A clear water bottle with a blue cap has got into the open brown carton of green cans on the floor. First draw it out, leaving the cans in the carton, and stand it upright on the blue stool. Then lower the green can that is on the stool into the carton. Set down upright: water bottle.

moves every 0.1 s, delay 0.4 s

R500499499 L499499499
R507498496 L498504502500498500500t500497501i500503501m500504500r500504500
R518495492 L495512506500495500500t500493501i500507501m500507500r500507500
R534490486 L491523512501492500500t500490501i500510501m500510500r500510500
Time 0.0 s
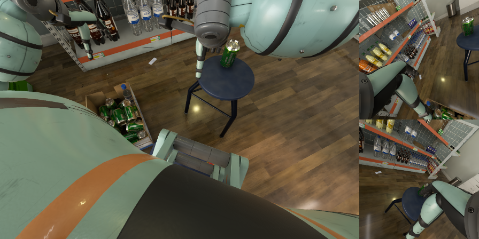C566 R518582335500600501537499593096t515488623i521606624m504606625r487607622e589531290 L428590365499600500465500406096t515512623i521394624m504394625r487393622e378582282

R548486481 L487534517501488500500t500489500i500510500m500510500r500510500
R558484478 L484544523501484499500t500490500i500510500m500511500r500511500
R561484476 L482550527501482500500t500490500i500510500m500511500r500511500
R562484475 L481553529501481500500t500490500i500510500m500511500r500511500
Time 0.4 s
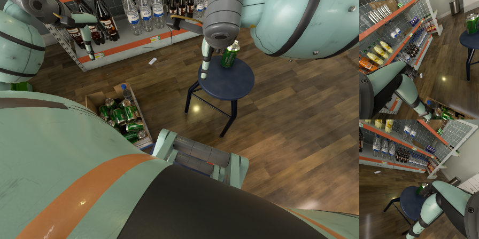C566 R526580332500600500537500593096t515488623i521606624m504606625r487607622e596530286 L426596369499600501471500404088t515505624i521402626m504401625r488400622e379583281

R562483475500500499500 L481554530502480500500t500494500i500504500m500505500r500505500
R562483476 L481554530502481500500t500496500i500504500m500505500r500504500
R562484476 L481554529502482500500t500496500i500503500m500502500
R562484476 L482555529502482500500t501481498i500511499m500506499r500502500
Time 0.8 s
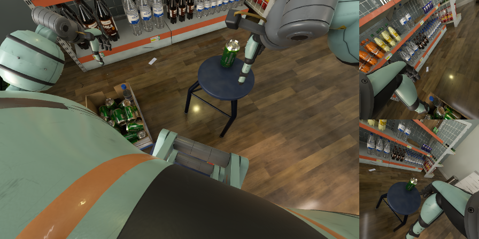C566 R551574323500600501537500593096t515488623i521606624m504606625r487607622e618527267 L418616380500600501495501400062t515492624i521415626m504415625r488415622e385591281

R563484475 L483555528501482500500t500499500i500501500m500501500
R561483476 L485551525501486501500
R558484477 L487545521
R548487481 L490535516
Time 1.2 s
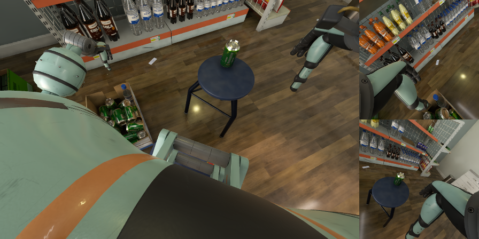C566 R577567313500600501537499593096t515488623i521606624m504606625r487607622e634527238 L410639393500600502522502403048t515483624i521421625m504420625r488418622e397599286

R535490486 L493524510t500501500
R519494492 L496513505
R508497497 L498505501
R501499499
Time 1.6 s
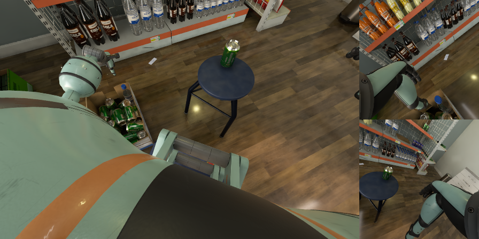C566 R601561303500600501537499593096t515488623i521606624m504606625r487607622e638529211 L404658402499600502534503406052t515487624i521420626m504420625r488419622e407601294

hold
hold
hold
R499499499
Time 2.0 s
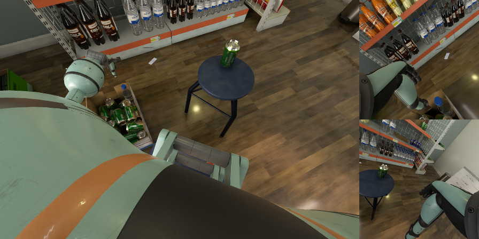C566 R607560301500600501537499593096t515488623i521606624m504606625r487607622e638530206 L403662404499600503534503406052t515487624i521420626m504420625r488419622e409601296

R499498498 L500498499
hold
L500498498
hold
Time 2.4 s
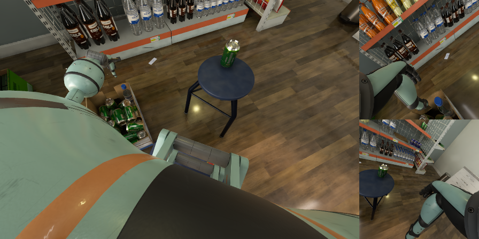C566 R606560301500600501537499593096t515488623i521606624m504606625r487607622e638530206 L403662404499600503534503406052t515487624i521420626m504420625r488419622e409601296

hold
R499500499
R499505499e500504508 L500504499e505504507
R500513499e500512508 L500513499e505512507
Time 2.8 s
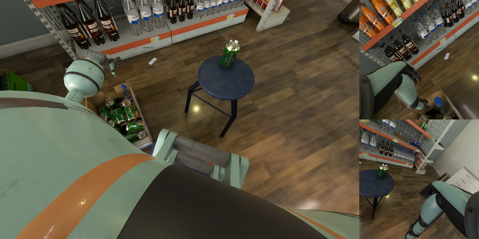C566 R606560301500600501537499593096t515488623i521606624m504606625r487607622e638530206 L404662403499600503534503406052t515487624i521420626m504420625r488419622e408601296

R500521499e500520507 L500522499e506519507
R500525499e500524507 L500525499e507521507
R499524499e500523507 L500524499e507521507
R500522499e500522508 L500521499e506520507
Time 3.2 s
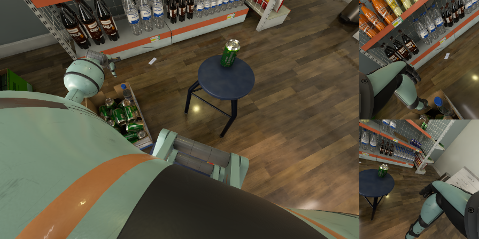C566 R606562301500600501537499593096t515488623i521606624m504606625r487607622e638531206 L404664404499600503534503406052t515487624i521420626m504420625r488419622e409602296

R500519499e500521508 L500518499e505519506
R500513499e500519509 L500513499e503518505
R499505499e500511509 Le502511505
hold
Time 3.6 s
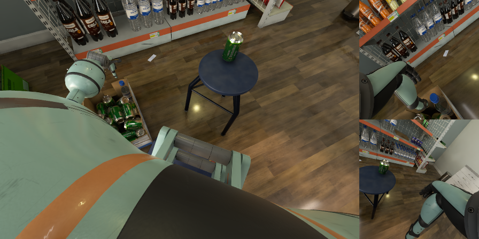C565 R608560302500600501537499593096t515488623i521606624m504606625r487607622e640528207 L405662404499600503534503406052t515487624i521420626m504420625r488419622e411599297

hold
R500500499
hold
L500502499t500498500i500502500m500502500r500502500
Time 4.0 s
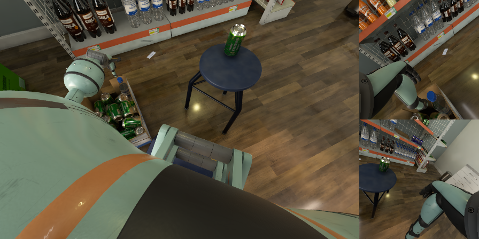C565 R611557304500600501536499593096t515488623i521606624m504606625r487607622e644527209 L407660404498600503535503406052t515487624i521420626m504420625r488419622e413598296

L500510499t500496500m500501500r500503500
L500519500t501487498i500507499m500504499r500503500
L500526500t500499500i500501500m500501500
L501528500t500492499i500506500m500504500
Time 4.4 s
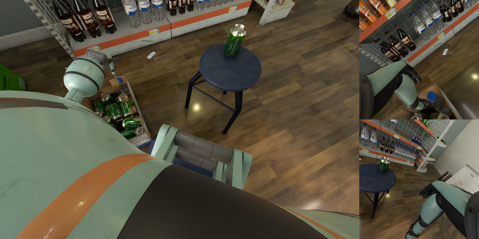C565 R611558304500600501536499593096t515488623i521606624m504606625r487607622e644527209 L407660404498600503535503406051t515487624i521420626m504420625r488419622e413598296

L501524499t499505501i500498501m500500501
L501519499i500498500
L500516498i500497500
L500512498m500499500
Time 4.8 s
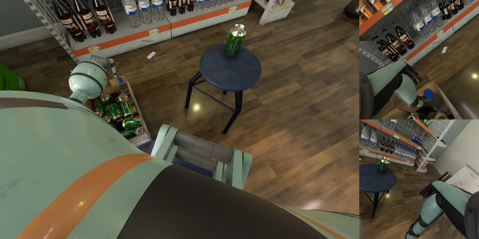C565 R611558304500600501536499593096t515488623i521606624m504606625r487607622e644527209 L407670404499600503535503406041t515480624i521424625m504423625r488422622e418599300

L500506498
hold
hold
Lt500497500i500503500m500503500r500502500
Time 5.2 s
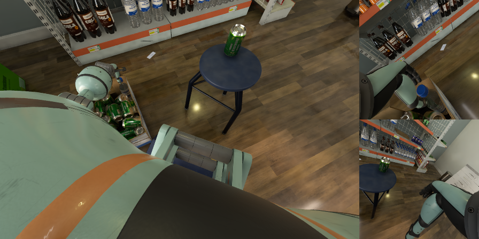C565 R611558304500600501536499593096t515488623i521606624m504606625r487607622e644527209 L407678404499600503535503406045t515483625i521423626m504423626r488422622e422598303

Lt500494500i500505500m500506500r500505500
Li500506500r500505500
Lt500495500i500506500m500506500r500505500
Lt500496500i500506500m500506500r500505500
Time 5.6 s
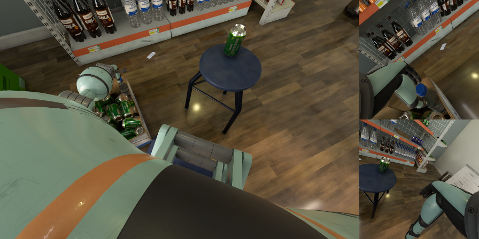C565 R611558304500600501536499593096t515488623i521606624m504606625r487607622e644527209 L407679404499600503535503406045t515483625i521423626m504423626r488422622e422598303

Lt500496500i500506500m500506500r500505500
Lt500495500i500501500m500506500r500505500
L500499498t500495500m500506500r500505500
Lt501494499i500506499m500502499r500506500
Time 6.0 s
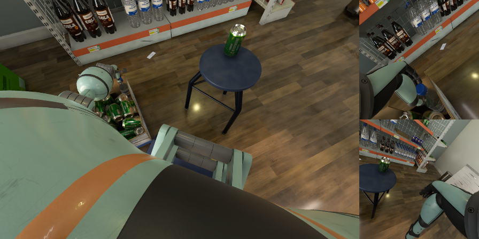C565 R611558304500600501536499593096t515488623i521606624m504606625r487607622e644527209 L407679404499600503535503407031t515477625i521431626m504431626r488429622e422598303

L500499498500500499500t501485495i500513497m500505497r500506500
Lt502480493i499515496m500506497
Li499513496
Lt502480494i499514496m500507498r500502500
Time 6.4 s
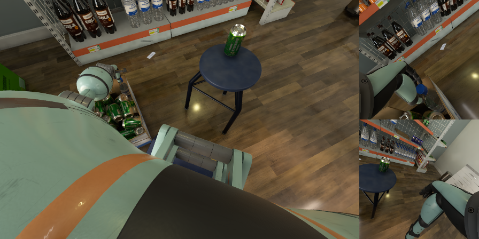C565 R611558304500600501536499593096t515488623i521606624m504606625r487607622e644527209 L407679404499600503535503407026t515474625i521432626m504434626r488436622e422598303

Lt502480494i499515496
Lt502479494
L501496498t502478493m501508497
L500489498t502477493i500516495
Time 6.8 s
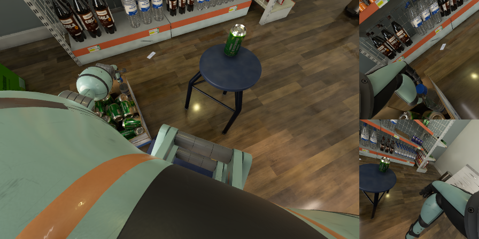C565 R611558304500600501536499593096t515488623i521606624m504606625r487607622e644527209 L407679404499600503535503406023t515473624i521433626m504435625r488440622e422598304

L500479499
L499469500t502474491i499518494m501509497
L499461499t502472490i498519494m501509496
L499452499
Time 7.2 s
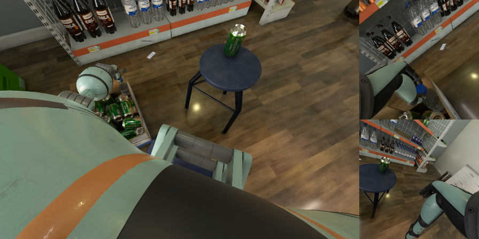C565 R611558304500600501536499593096t515488623i521606624m504606625r487607622e644527209 L407678404499600503535503406023t515473624i521433626m504435626r488441622e421598302

L500444499
L500440500i499518494
L500440499
L499440499
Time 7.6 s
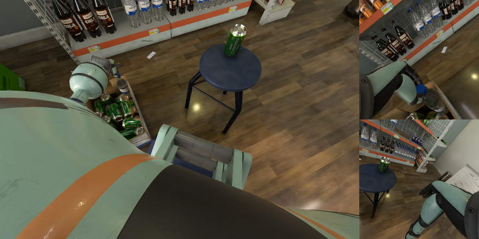C565 R611558304500600501536499593096t515488623i521606624m504606625r487607622e644527209 L407663404499600503535503406023t515473624i521434626m504435625r488441622e415599297

L499439499
L501439499
L504440498
L511442496500501500500
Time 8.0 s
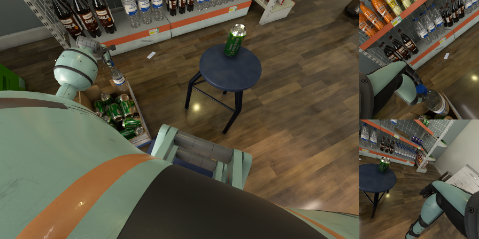C565 R611558304500600501536499593096t515488623i521606624m504606625r487607622e644527209 L407639404499600503535503407023t514473624i521434626m504435625r488441622e408595296

L521446493500503500500
L532454490500507500500
L540461488500510500500e505493513
L546467486500511500500
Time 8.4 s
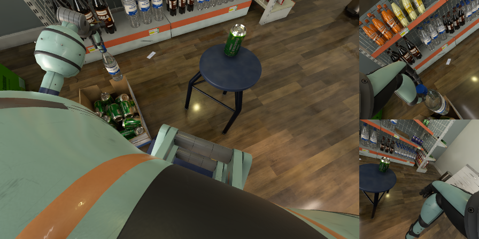C565 R611558304500600501536499593096t515488623i521606624m504606625r487607622e644527209 L410615403499600503535504406023t514473624i521434626m504435625r488441622e404590299

L549471484500511500500
L551473484500511499500
L550473484500510499500
L550473485500510500500
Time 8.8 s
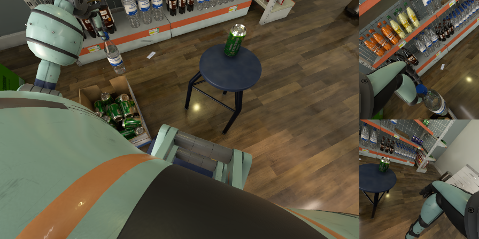C565 R611558304500600501536499593096t515488623i521606624m504606625r487607622e644527209 L425599399499600504523504403023t514473624i521434626m504435625r488441622e404587303

L550473485500511500500
L551473484500511500500
L550473484500511500500
L550473484500510500500
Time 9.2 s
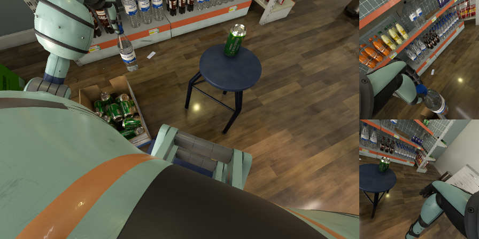C565 R611558304500600501536499593096t515488623i521606624m504606625r487607622e644527209 L447588393500600504508504400023t514473624i521434626m504435625r488441622e411587308

L550473484500510499500
L550472484500511499500t504472490m500509497
L550472484500511500500e534485521
L551473484500511500500e525477522
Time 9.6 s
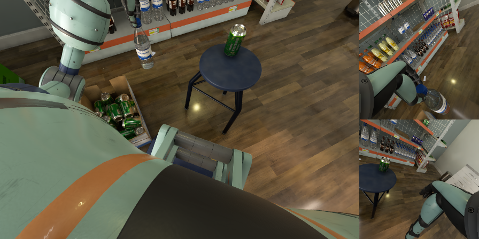C565 R611558304500600501536499593096t515488623i521606624m504606625r487607622e644527209 L468578387500600504493504400023t514473624i521434626m504435625r488441622e421584317

L551475484500510500500e517470522
L551478484500510500500e514465522
L552480483500510499500e516465520
L553483483499511499500e521468517
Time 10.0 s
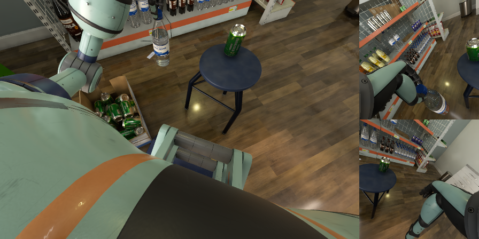C565 R611558304500600501536499593096t515488623i521606624m504606625r487607622e644527209 L490568381500600504477504403023t515472624i521434626m504435626r488441622e434578326

L554485483499511499500e531477512
L554488483500511499500e539487507
L555491483501511499500
L555495483500511500500
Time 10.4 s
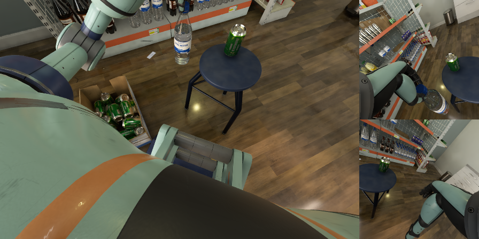C565 R611558304500600501536499593096t515488623i521606624m504606625r487607622e644527209 L512560374500600503463503407023t515472624i521434626m504435626r488441622e440563334

L555497482500511500500
L554498482500510499500e539491497
L552500483500509499500e530483499
L545504485501509499500e519480501
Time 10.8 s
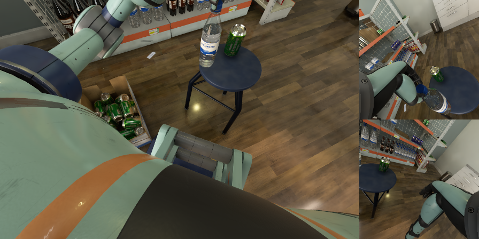C565 R611558304500600501536499593096t515488623i521606624m504606625r487607622e644527209 L535557368501600503449503414023t515472624i521434626m504435626r488441622e457558336

L534509488501508499500e514490499
L519513493e509503497
L508512496e505508497
L502507499500500500500e501506498
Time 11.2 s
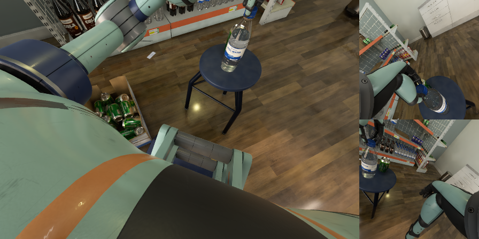C565 R611558304500600501536499593096t515488623i521606624m504606625r487607622e644527209 L557558361501600503437503422023t515472624i521434626m504435626r488441622e470552336

hold
hold
hold
hold
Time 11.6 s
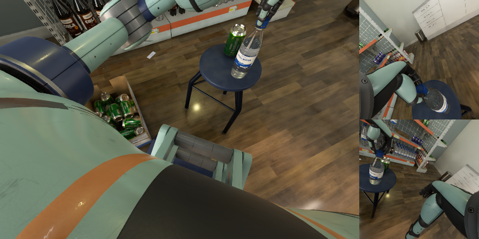C565 R611558304500600501536499593096t515488623i521606624m504606625r487607622e644527209 L563564360502600503434503425023t515472624i521434626m504435626r488441622e472553335

hold
L498497499
hold
hold
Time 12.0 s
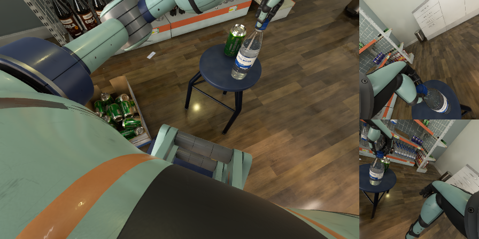C565 R611558304500600501536499593096t515488623i521606624m504606625r487607622e644527209 L563564360502600503434503425023t515472624i521434626m504435626r488441622e472553335

hold
L500499498
L499501498
L499503499
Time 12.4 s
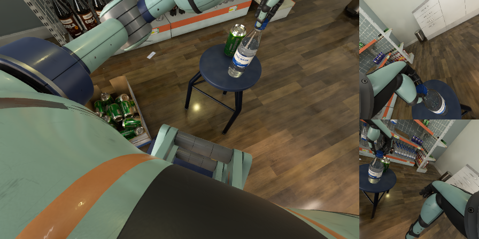C565 R611558304500600501536499593096t515488623i521606624m504606625r487607622e644527209 L563564360502600503434503425023t515472624i521434626m504435626r488441622e472553335

L499504499
L500504499
L500503499
L499503499
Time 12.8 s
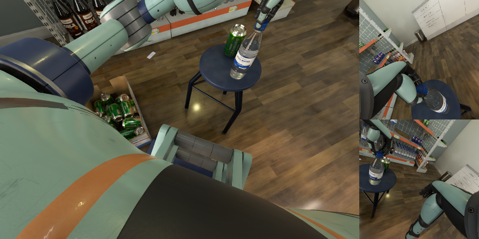C565 R611558304500600501536499593096t515488623i521606624m504606625r487607622e644527209 L563565360502600503434503425023t515472624i521434626m504435626r488441622e472554335

L499503499
L499502498
L499498499
hold
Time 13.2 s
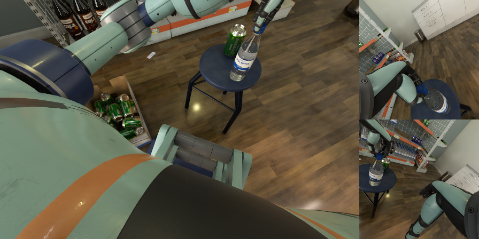C565 R611558304500600501536499593096t515488623i521606624m504606625r487607622e644527209 L563567360502600503434503425023t515472624i521434626m504435626r488441622e471555335

hold
hold
hold
hold
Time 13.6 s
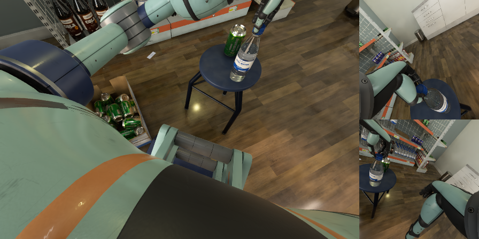C565 R611558304500600501536499593096t515488623i521606624m504606625r487607622e644527209 L563568360502600503434503425023t515472624i521434626m504435626r488441622e471555335

L500499498t501480494i500513496m501507497
Lt500494499i500504499m500502499
Lt500501500i500499500m500499500
Lr500499500
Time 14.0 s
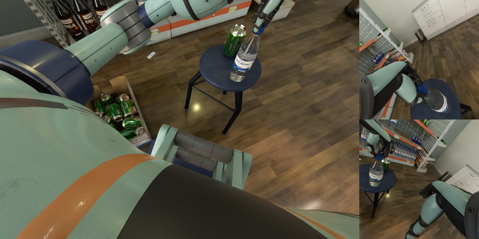C565 R611558304500600501536499593096t515488623i521606624m504606625r487607622e644527209 L563568360502600503434503425023t515472624i521434626m504435626r488441622e471555335

Li499499500m500499500r500498500
Lt500500499m500499500r500498500
Lt500503500i500497500m500497500r500496500
Lt501506500i500494500m500493500r500491500
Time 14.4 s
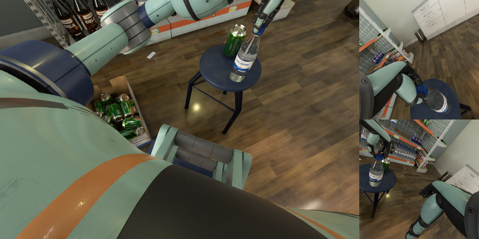C565 R611558304500600501536499593096t515488623i521606624m504606625r487607622e644527209 L563568360502600503434503425027t515475625i521432626m504434626r488441622e471555335

Lt501507500i500493499m500493499r500487500
Lt500504500i500496499
Lt500501500i500499500r500494500
hold
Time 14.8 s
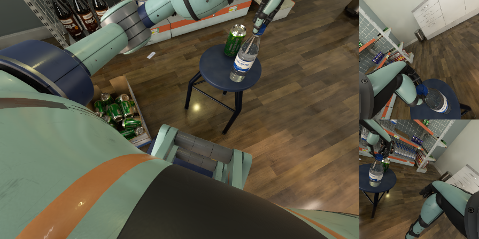C565 R611558304500600501536499593096t515488623i521606624m504606625r487607622e644527209 L563568360502600503434503425033t515477624i521429626m504430626r488436622e471555335

L499497499t500501500i500499500m500498500r500497500
L499490499t500505500i500495500m500495500r500494500
L498482501500500499500t500508500i500492500m500492500r500492500
L494475507499498497500t500511500i500490500m500490500r500490500
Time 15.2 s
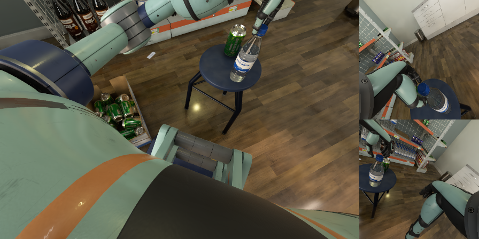C565 R611558304500600501536499593096t515488623i521606624m504606625r487607622e644527209 L563568360502600503434503425041t515481624i521425626m504425625r488425622e471555335

L489475514498495493500t500511500i500489500m500489500r500489500
L483485522496490487500t500511500i500489500m500489500r500489500
L478499528494487482500t500511500i500489500m500489500r500489500
L475508531494485479500t500511500i500490500m500490500r500490500
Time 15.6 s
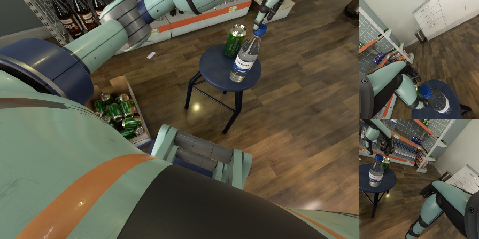C565 R611558304500600501536499593096t515488623i521606624m504606625r487607622e644527209 L562561361504600502435504424057t515489624i521417626m504417625r488417622e471552336

L476512530494485479500
L478517527494485479500
L480521524494485479500
L482527520494485479500
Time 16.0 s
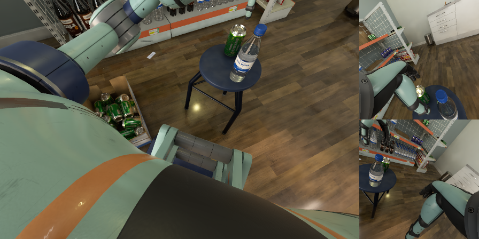C565 R611558304500600501536499593096t515488623i521606624m504606625r487607622e644527209 L554559372527596498451512414086t515503624i521402626m503403625r488402622e461559336

L485532518493485479500
L488537514493485479500e486539474
L489541512494485479500
L490544509494485480500
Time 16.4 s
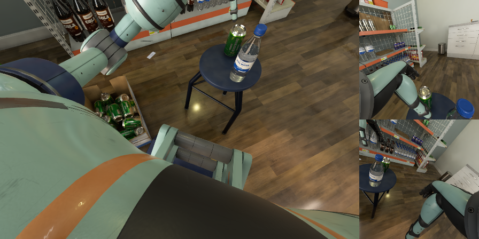C565 R611558304500600501536499593096t515488623i521606624m504606625r487607622e644527209 L547567383555583499475516404092t515507624i521400626m503400625r488399622e449574330

L492545507494485480500
L493540505495486481500
L495534503496488484500
L497524503497491488500
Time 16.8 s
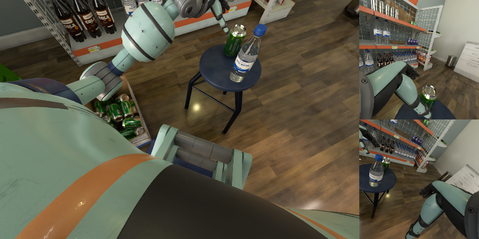C565 R611558304500600501536499593096t515488623i521606624m504606625r487607622e644527209 L543584389577563507500510401092t515507624i521400626m503400625r488399622e444592317

L498515502498494492500
L499507501
hold
hold
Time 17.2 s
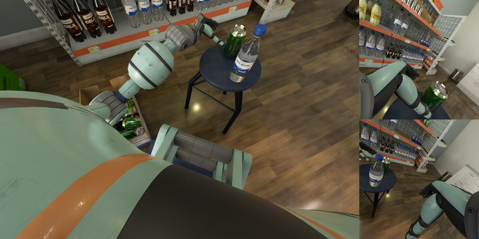C565 R611558304500600501536499593096t515488623i521606624m504606625r487607622e644527209 L541598391588545517519502402092t515507624i521400626m503400625r488399622e447604303

hold
L505501500
L512505501499500500500e512497506
L521510502e518495509
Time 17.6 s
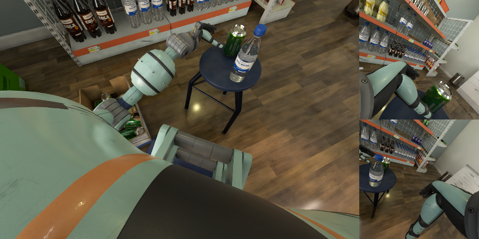C565 R611558304500600501536499593096t515488623i521606624m504606625r487607622e644527209 L541600392589542519521500402092t515507624i521400626m503400625r488399622e448606301

L526512504t500498500m501502500r500501500e519492512
L526513503t500496500i500504500m501503500r500504500e521492510
L523511503m500503500e523493507
L520509502t500499500i500501500m500501500e523494504
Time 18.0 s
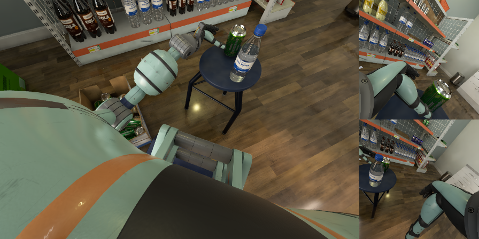C565 R611558304500600501536499593096t515488623i521606624m504606625r487607622e644527209 L546603393589542519521499402092t515507624i521400626m503400625r488399622e452605302

L517507503t500493501i500501500m500503500e522494504
L514506502t500499500i500500499m500501500e519495504
L511504501t500497500i500501500m500501500e515495504
L507501500t500503499m500499500
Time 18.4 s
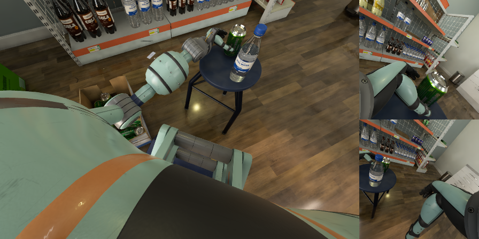C565 R611558304500600501536499593096t515488623i521606624m504606625r487607622e644527209 L556608395589542519521499402085t515503624i521403626m504403625r488403622e459603304

hold
hold
Lt500498500m500502500r500501500
Lt500494500i500503499m500505500r500504500
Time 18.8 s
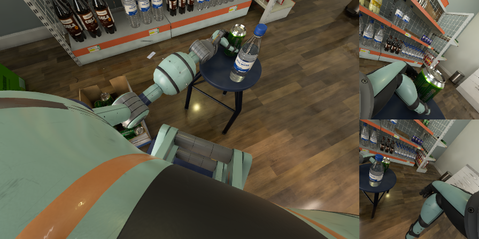C565 R611558304500600501536499593096t515488623i521606624m504606625r487607622e644527209 L561610396589542519521499402081t515500625i521403626m504404625r488403622e464602305

Lt500494500m500505500
Lt500494500i500503499m500505500r500504500
Lt500494500i500505500m500505500r500504500
Lt500494500i500507500m500505500r500504500
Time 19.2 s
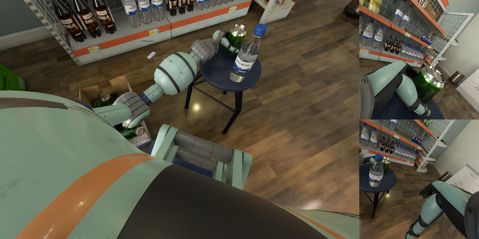C565 R611558304500600501536499593096t515488623i521606624m504606625r487607622e644527209 L561610396589542519521499402079t515500624i521405626m504406625r488405622e464602305

Lt500499500i500507500m500505500r500504500
Li500506500m500505500r500504500
Li500506500m500505500r500504500
Lt500494500i500503500m500501500r500505500
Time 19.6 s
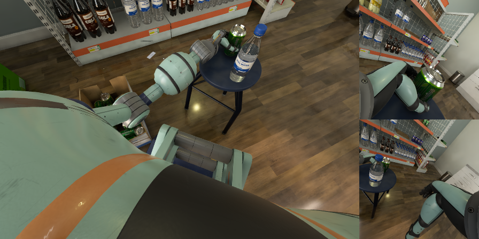C565 R611558304500600501536499593096t515488623i521606624m504606625r487607622e644527209 L561610396589542519521499402066t515493624i521411625m504412625r488410622e464602305

Lt500483499i500506500m500502499r500507500
Lt501473497i500511499m500504499
Lt502472496i500514499m500507499r500503500
Lt502472496i500516499m500509499r500504499
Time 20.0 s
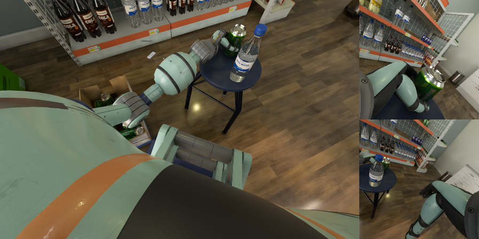C565 R611558304500600501536499593096t515488623i521606624m504606625r487607622e644527209 L561610396589542519521499402063t515494624i521417625m504416625r488415622e464602305

hold
Lm500509499
Lr500504500
L499498499
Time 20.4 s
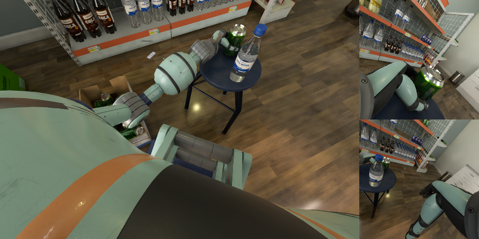C565 R611558304500600501536499593096t515488623i521606624m504606625r487607622e644527209 L561610396589542519521499402059t515490624i521417625m504416625r488418622e464602305

L495491498
L488484497500500501500
L476477495502503504500
L463476493504506508500
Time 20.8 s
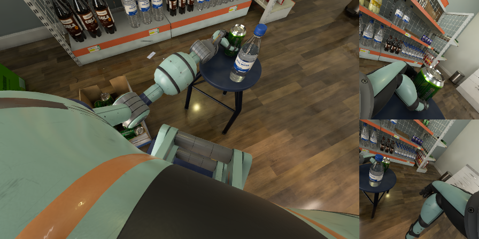C565 R611558304500600501536499593096t515488623i521606624m504606625r487607622e644527209 L561610396589542519521499402058t515491624i521417625m504417625r487419622e464602305

L450480491506510512500
L442487488507513515500e431477520
L437492488507514518500e427470517
L437496488508514518500e431465512
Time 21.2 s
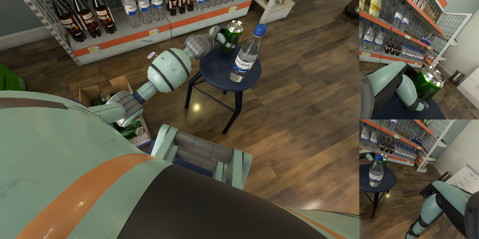C565 R611558304500600501536499593096t515488623i521606624m504606625r487607622e644527209 L551603394586547517518503402058t515490624i521417626m504417625r487419622e453601307

L438502488508514518500
L439509488507514518500
L440514488507514517500
L441519489507514517500
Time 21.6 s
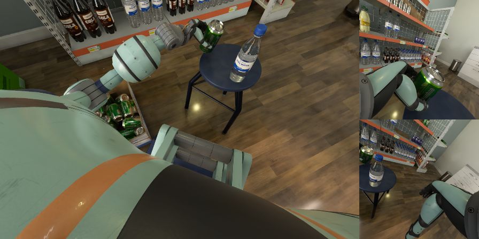C565 R611558304500600501536499593096t515488623i521606624m504606625r487607622e644527209 L526601389575566508497515401058t515491624i521418626m504417625r487419622e424591312

L442523489507513517500
L444525489507513517500
L446526488507513517500
L446526489507513516500
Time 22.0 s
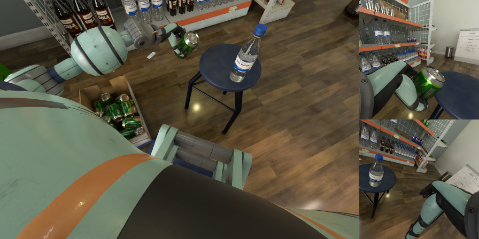C565 R611558304500600501536499593096t515488623i521606624m504606625r487607622e644527209 L501608384557582502473521406058t515491624i521418626m504417625r487419622e400576309

L446527489507513516500
L446527488507512517500
L447528487507512517500
L447528487507513517500
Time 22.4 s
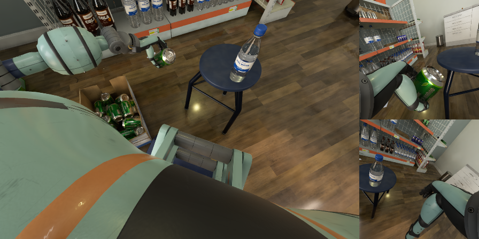C565 R611558304500600501536499593096t515488623i521606624m504606625r487607622e644527209 L477620379535594502451521415058t515491624i521418626m504417625r487419622e387563304

L447528488507513517500
L447527488507513517500
L447528487507513518500
L447529487508513518500
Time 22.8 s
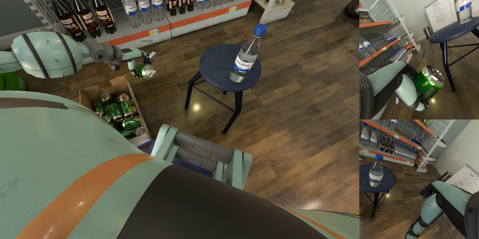C565 R611558304500600501536499593096t515488623i521606624m504606625r487607622e644527209 L453632375512599508432514428058t516491624i521418626m504417625r487419622e380554298

L449533487508513518500t500472496i499515498
L452536487507514518500
L459542488506513516500
L466545489506511514500
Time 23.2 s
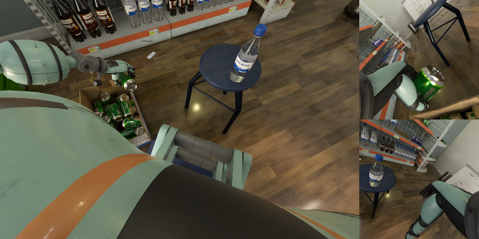C565 R611558304500600501536499593096t515488623i521606624m504606625r487607622e644527209 L430645370489598518418502443058t516491624i521417626m504417625r487419622e376549294

L479536493504506509500
L490522496
L496514498e510511512
L496513499e509510509
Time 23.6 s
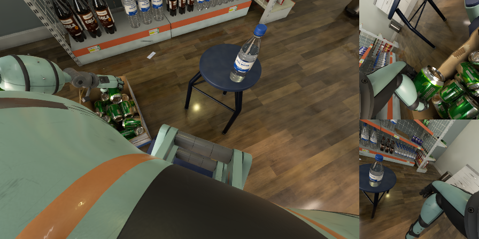C565 R611558304500600501536499593096t515488623i521606624m504606625r487607622e644527209 L411662366472591530410486458058t516490624i520417625m504417625r487419622e377554294

L496513500t499472495i500516498r501504500e508517503
L497514497
L496514498e506524493
L496519498e509532490
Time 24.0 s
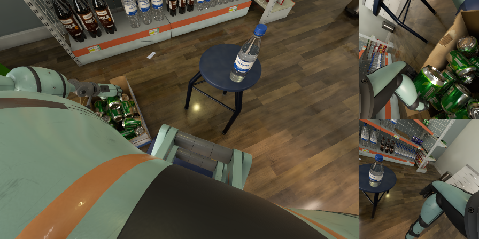C565 R611558304500600501536499593096t515488623i521606624m504606625r487607622e644527209 L407671366469590532410484459058t516490624i520417625m504417625r487419622e380559296

L496530499e517544488
L497534498e522547489
L498528498e521538493
L499516499e516523498
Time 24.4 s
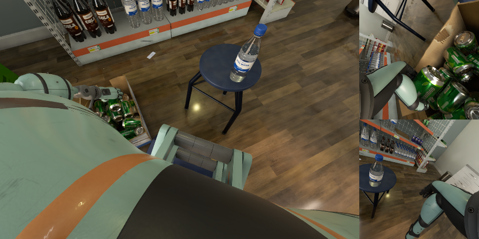C565 R611558304500600501536499593096t515488623i521606624m504606625r487607622e644527209 L406678365469590532410484459058t516490624i521417626m504417625r488419622e381568292

Lt498472496e509511502
hold
hold
hold
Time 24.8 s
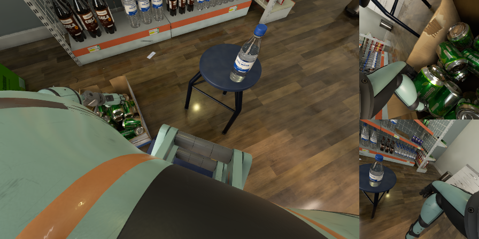C565 R611558304500600501536499593096t515488623i521606624m504606625r487607622e644527209 L405690365469590532410484460058t516490624i521417626m504417625r488419622e388582287

hold
hold
L500498500
hold
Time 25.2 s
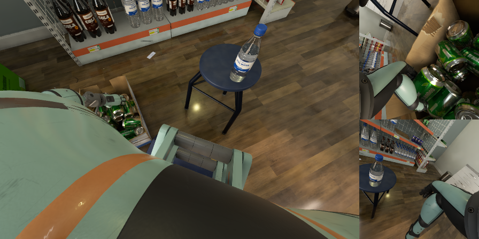C565 R611558304500600501536499593096t515488623i521606624m504606625r487607622e644527209 L405691365469590532410484460058t515490625i521417625m504417625r488419622e388582287

L500499500
hold
hold
hold
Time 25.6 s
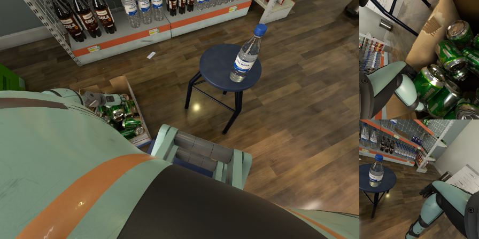C565 R611558304500600501536499593096t515488623i521606624m504606625r487607622e644527209 L405691365469590532410484460058t515490625i521417625m504417625r488419622e388582288

L499500499
L499503499
L499505498
L500504499
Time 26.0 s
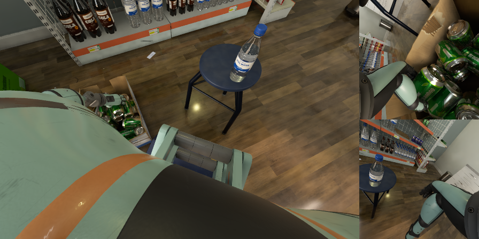C565 R611558304500600501536499593096t515488623i521606624m504606625r487607622e644527209 L405691365469590532410484460058t515490625i521417625m504417625r488419622e388583288

L499504498
L499504499
L499503499t500472495
L499502499
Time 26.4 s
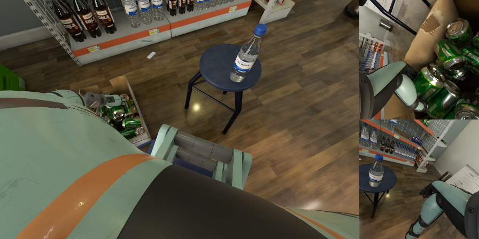C565 R611558304500600501536499593096t515488623i521606624m504606625r487607622e644527209 L405693365469590532410484460058t515490625i521417625m504417625r488419622e390585287

L500502499
L500503499
L500503499
L500498499
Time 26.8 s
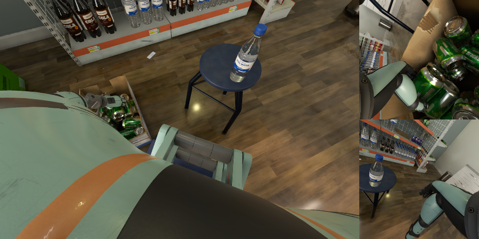C565 R611558304500600501536499593096t515488623i521606624m504606625r487607622e644527209 L405695365469590532410484460058t515490625i521417625m504417625r488419622e392587286

hold
hold
hold
hold
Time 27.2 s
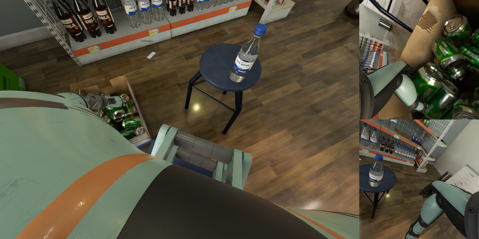C565 R611558304500600501536499593096t515488623i521606624m504606625r487607622e644527209 L405696365469590532410484460058t515490624i521417625m504416626r488419622e393588286

hold
Lt501475496i499514498m501508499r500503500
L499499499t500489499i500506499m500503499r500501500
Lt500501500i501500500m499500500r500499500
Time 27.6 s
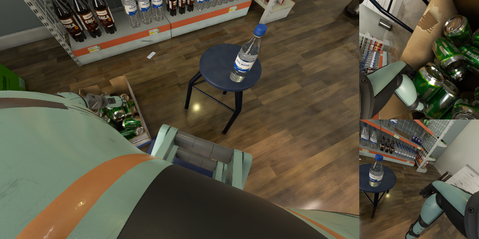C565 R611558304500600501536499593096t515488623i521606624m504606625r487607622e644527209 L405696365469590532410484460058t515490624i521417625m504416626r488419622e393588286

Li500500501m500499500
Lt499500500i500500501r500499500
Lt499500500i499500500m500499500r500499500
Lt500501500i500499500m500499500r500498500
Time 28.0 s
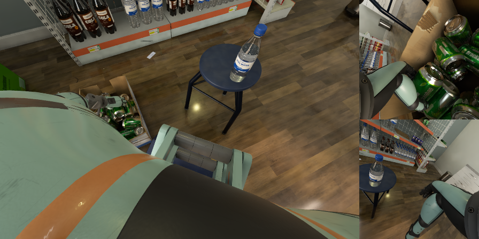C565 R611558304500600501536499593096t515488623i521606624m504606625r487607622e644527209 L405696365469590532410483460060t515491624i521416625m504415626r488418622e393588286

Lt500506500i500496500m500495500r500494500
Lt500506500i500493500m500492500r500492500
Li500494499m500493499
Li500495499m500498499r500496499
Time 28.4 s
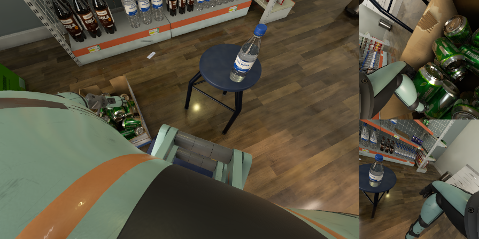C565 R611558304500600501536499593096t515488623i521606624m504606625r487607622e644527209 L405696365469590532410484460064t515493624i520413626m504413626r488416622e393588286

L500493499t500504500i500496500m500498500r500495499
L500484499i500499500
L500477499r500497500
L500474498
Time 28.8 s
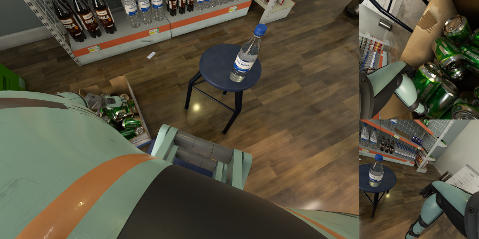C565 R611558304500600501536499593096t515488623i521606624m504606625r487607622e644527209 L404696365469590532410483460077t515498624i521406625m504406625r488408622e393588286

L501469497
L502463495
L502466494
L501475494
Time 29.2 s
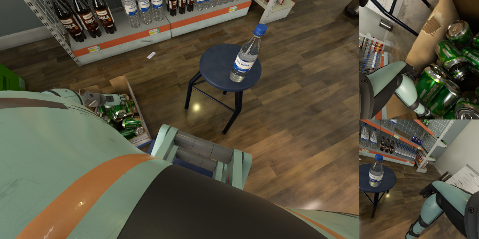C565 R611558304500600501536499593096t515488623i521606624m504606625r487607622e644527209 L405688365469590532410483460082t515502624i521405625m504405626r488404621e386579288

L502482495e498481512
L502483495
L503482494500500499500e495491497
L503483492e494495492
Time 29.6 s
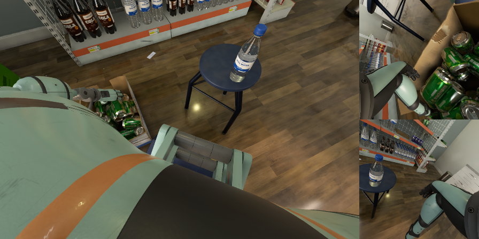C565 R611558304500600501536499593096t515488623i521606624m504606625r487607622e644527209 L405675363469589532410484460082t515502624i521405625m504405626r488404621e379563292

L502480492
L504470490
L504464489
L503469490
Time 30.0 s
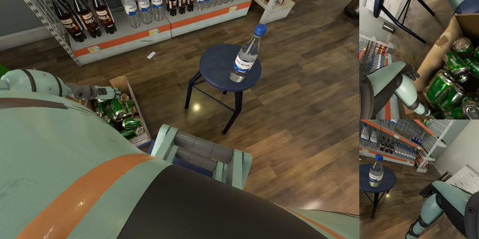C565 R611558304500600501536499593096t515488623i521606624m504606625r487607622e644527209 L406668361470590532410484460082t515502624i521405625m504405626r488404621e376556291

L503479491500500500500
L502490493
hold
hold
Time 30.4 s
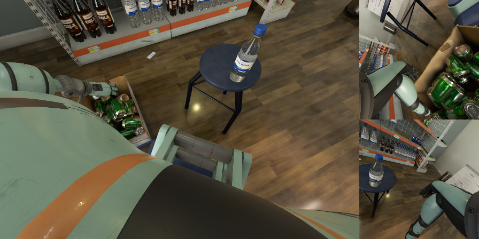C565 R611558304500600501536499593096t515488623i521606624m504606625r487607622e644527209 L407655358470590532410484460082t515502624i521405625m504405626r488404621e372546288

hold
hold
hold
L501499494
hold
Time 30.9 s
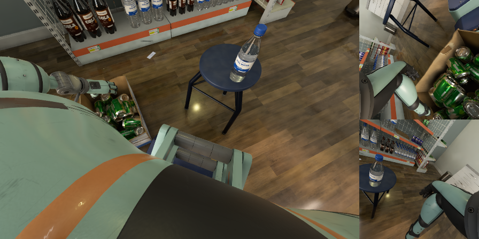C565 R611558304500600501536499593096t515488623i521606624m504606625r487607622e644527209 L407653358470590532410484461082t515502624i521405625m504405626r488404621e372543288

hold
hold
hold
hold
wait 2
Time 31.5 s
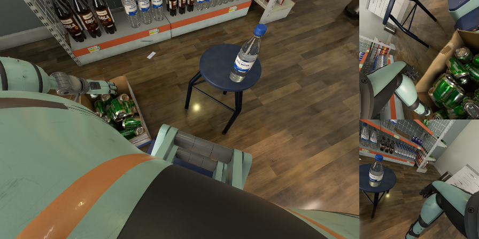C565 R611558304500600501536499593096t515488623i521606624m504606625r487607622e644527209 L407653358470590532410484461082t515502624i521405625m504405626r488404621e372543288

hold
hold
hold
hold
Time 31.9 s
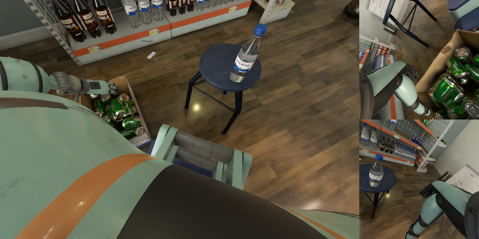C565 R611558304500600501536499593096t515488623i521606624m504606625r487607622e644527209 L407653358470590532410484461082t515502624i521405625m504405626r488404621e372543288

hold
hold
hold
hold
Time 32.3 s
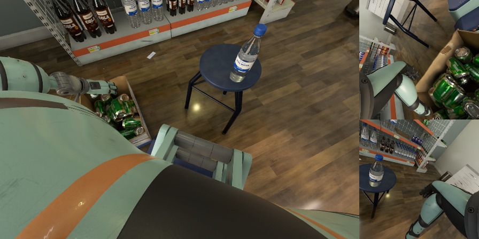C565 R611558304500600501536499593096t515488623i521606624m504606625r487607622e644527209 L407653358470590532410484461082t515502624i521405625m504405626r488404621e372543288

done
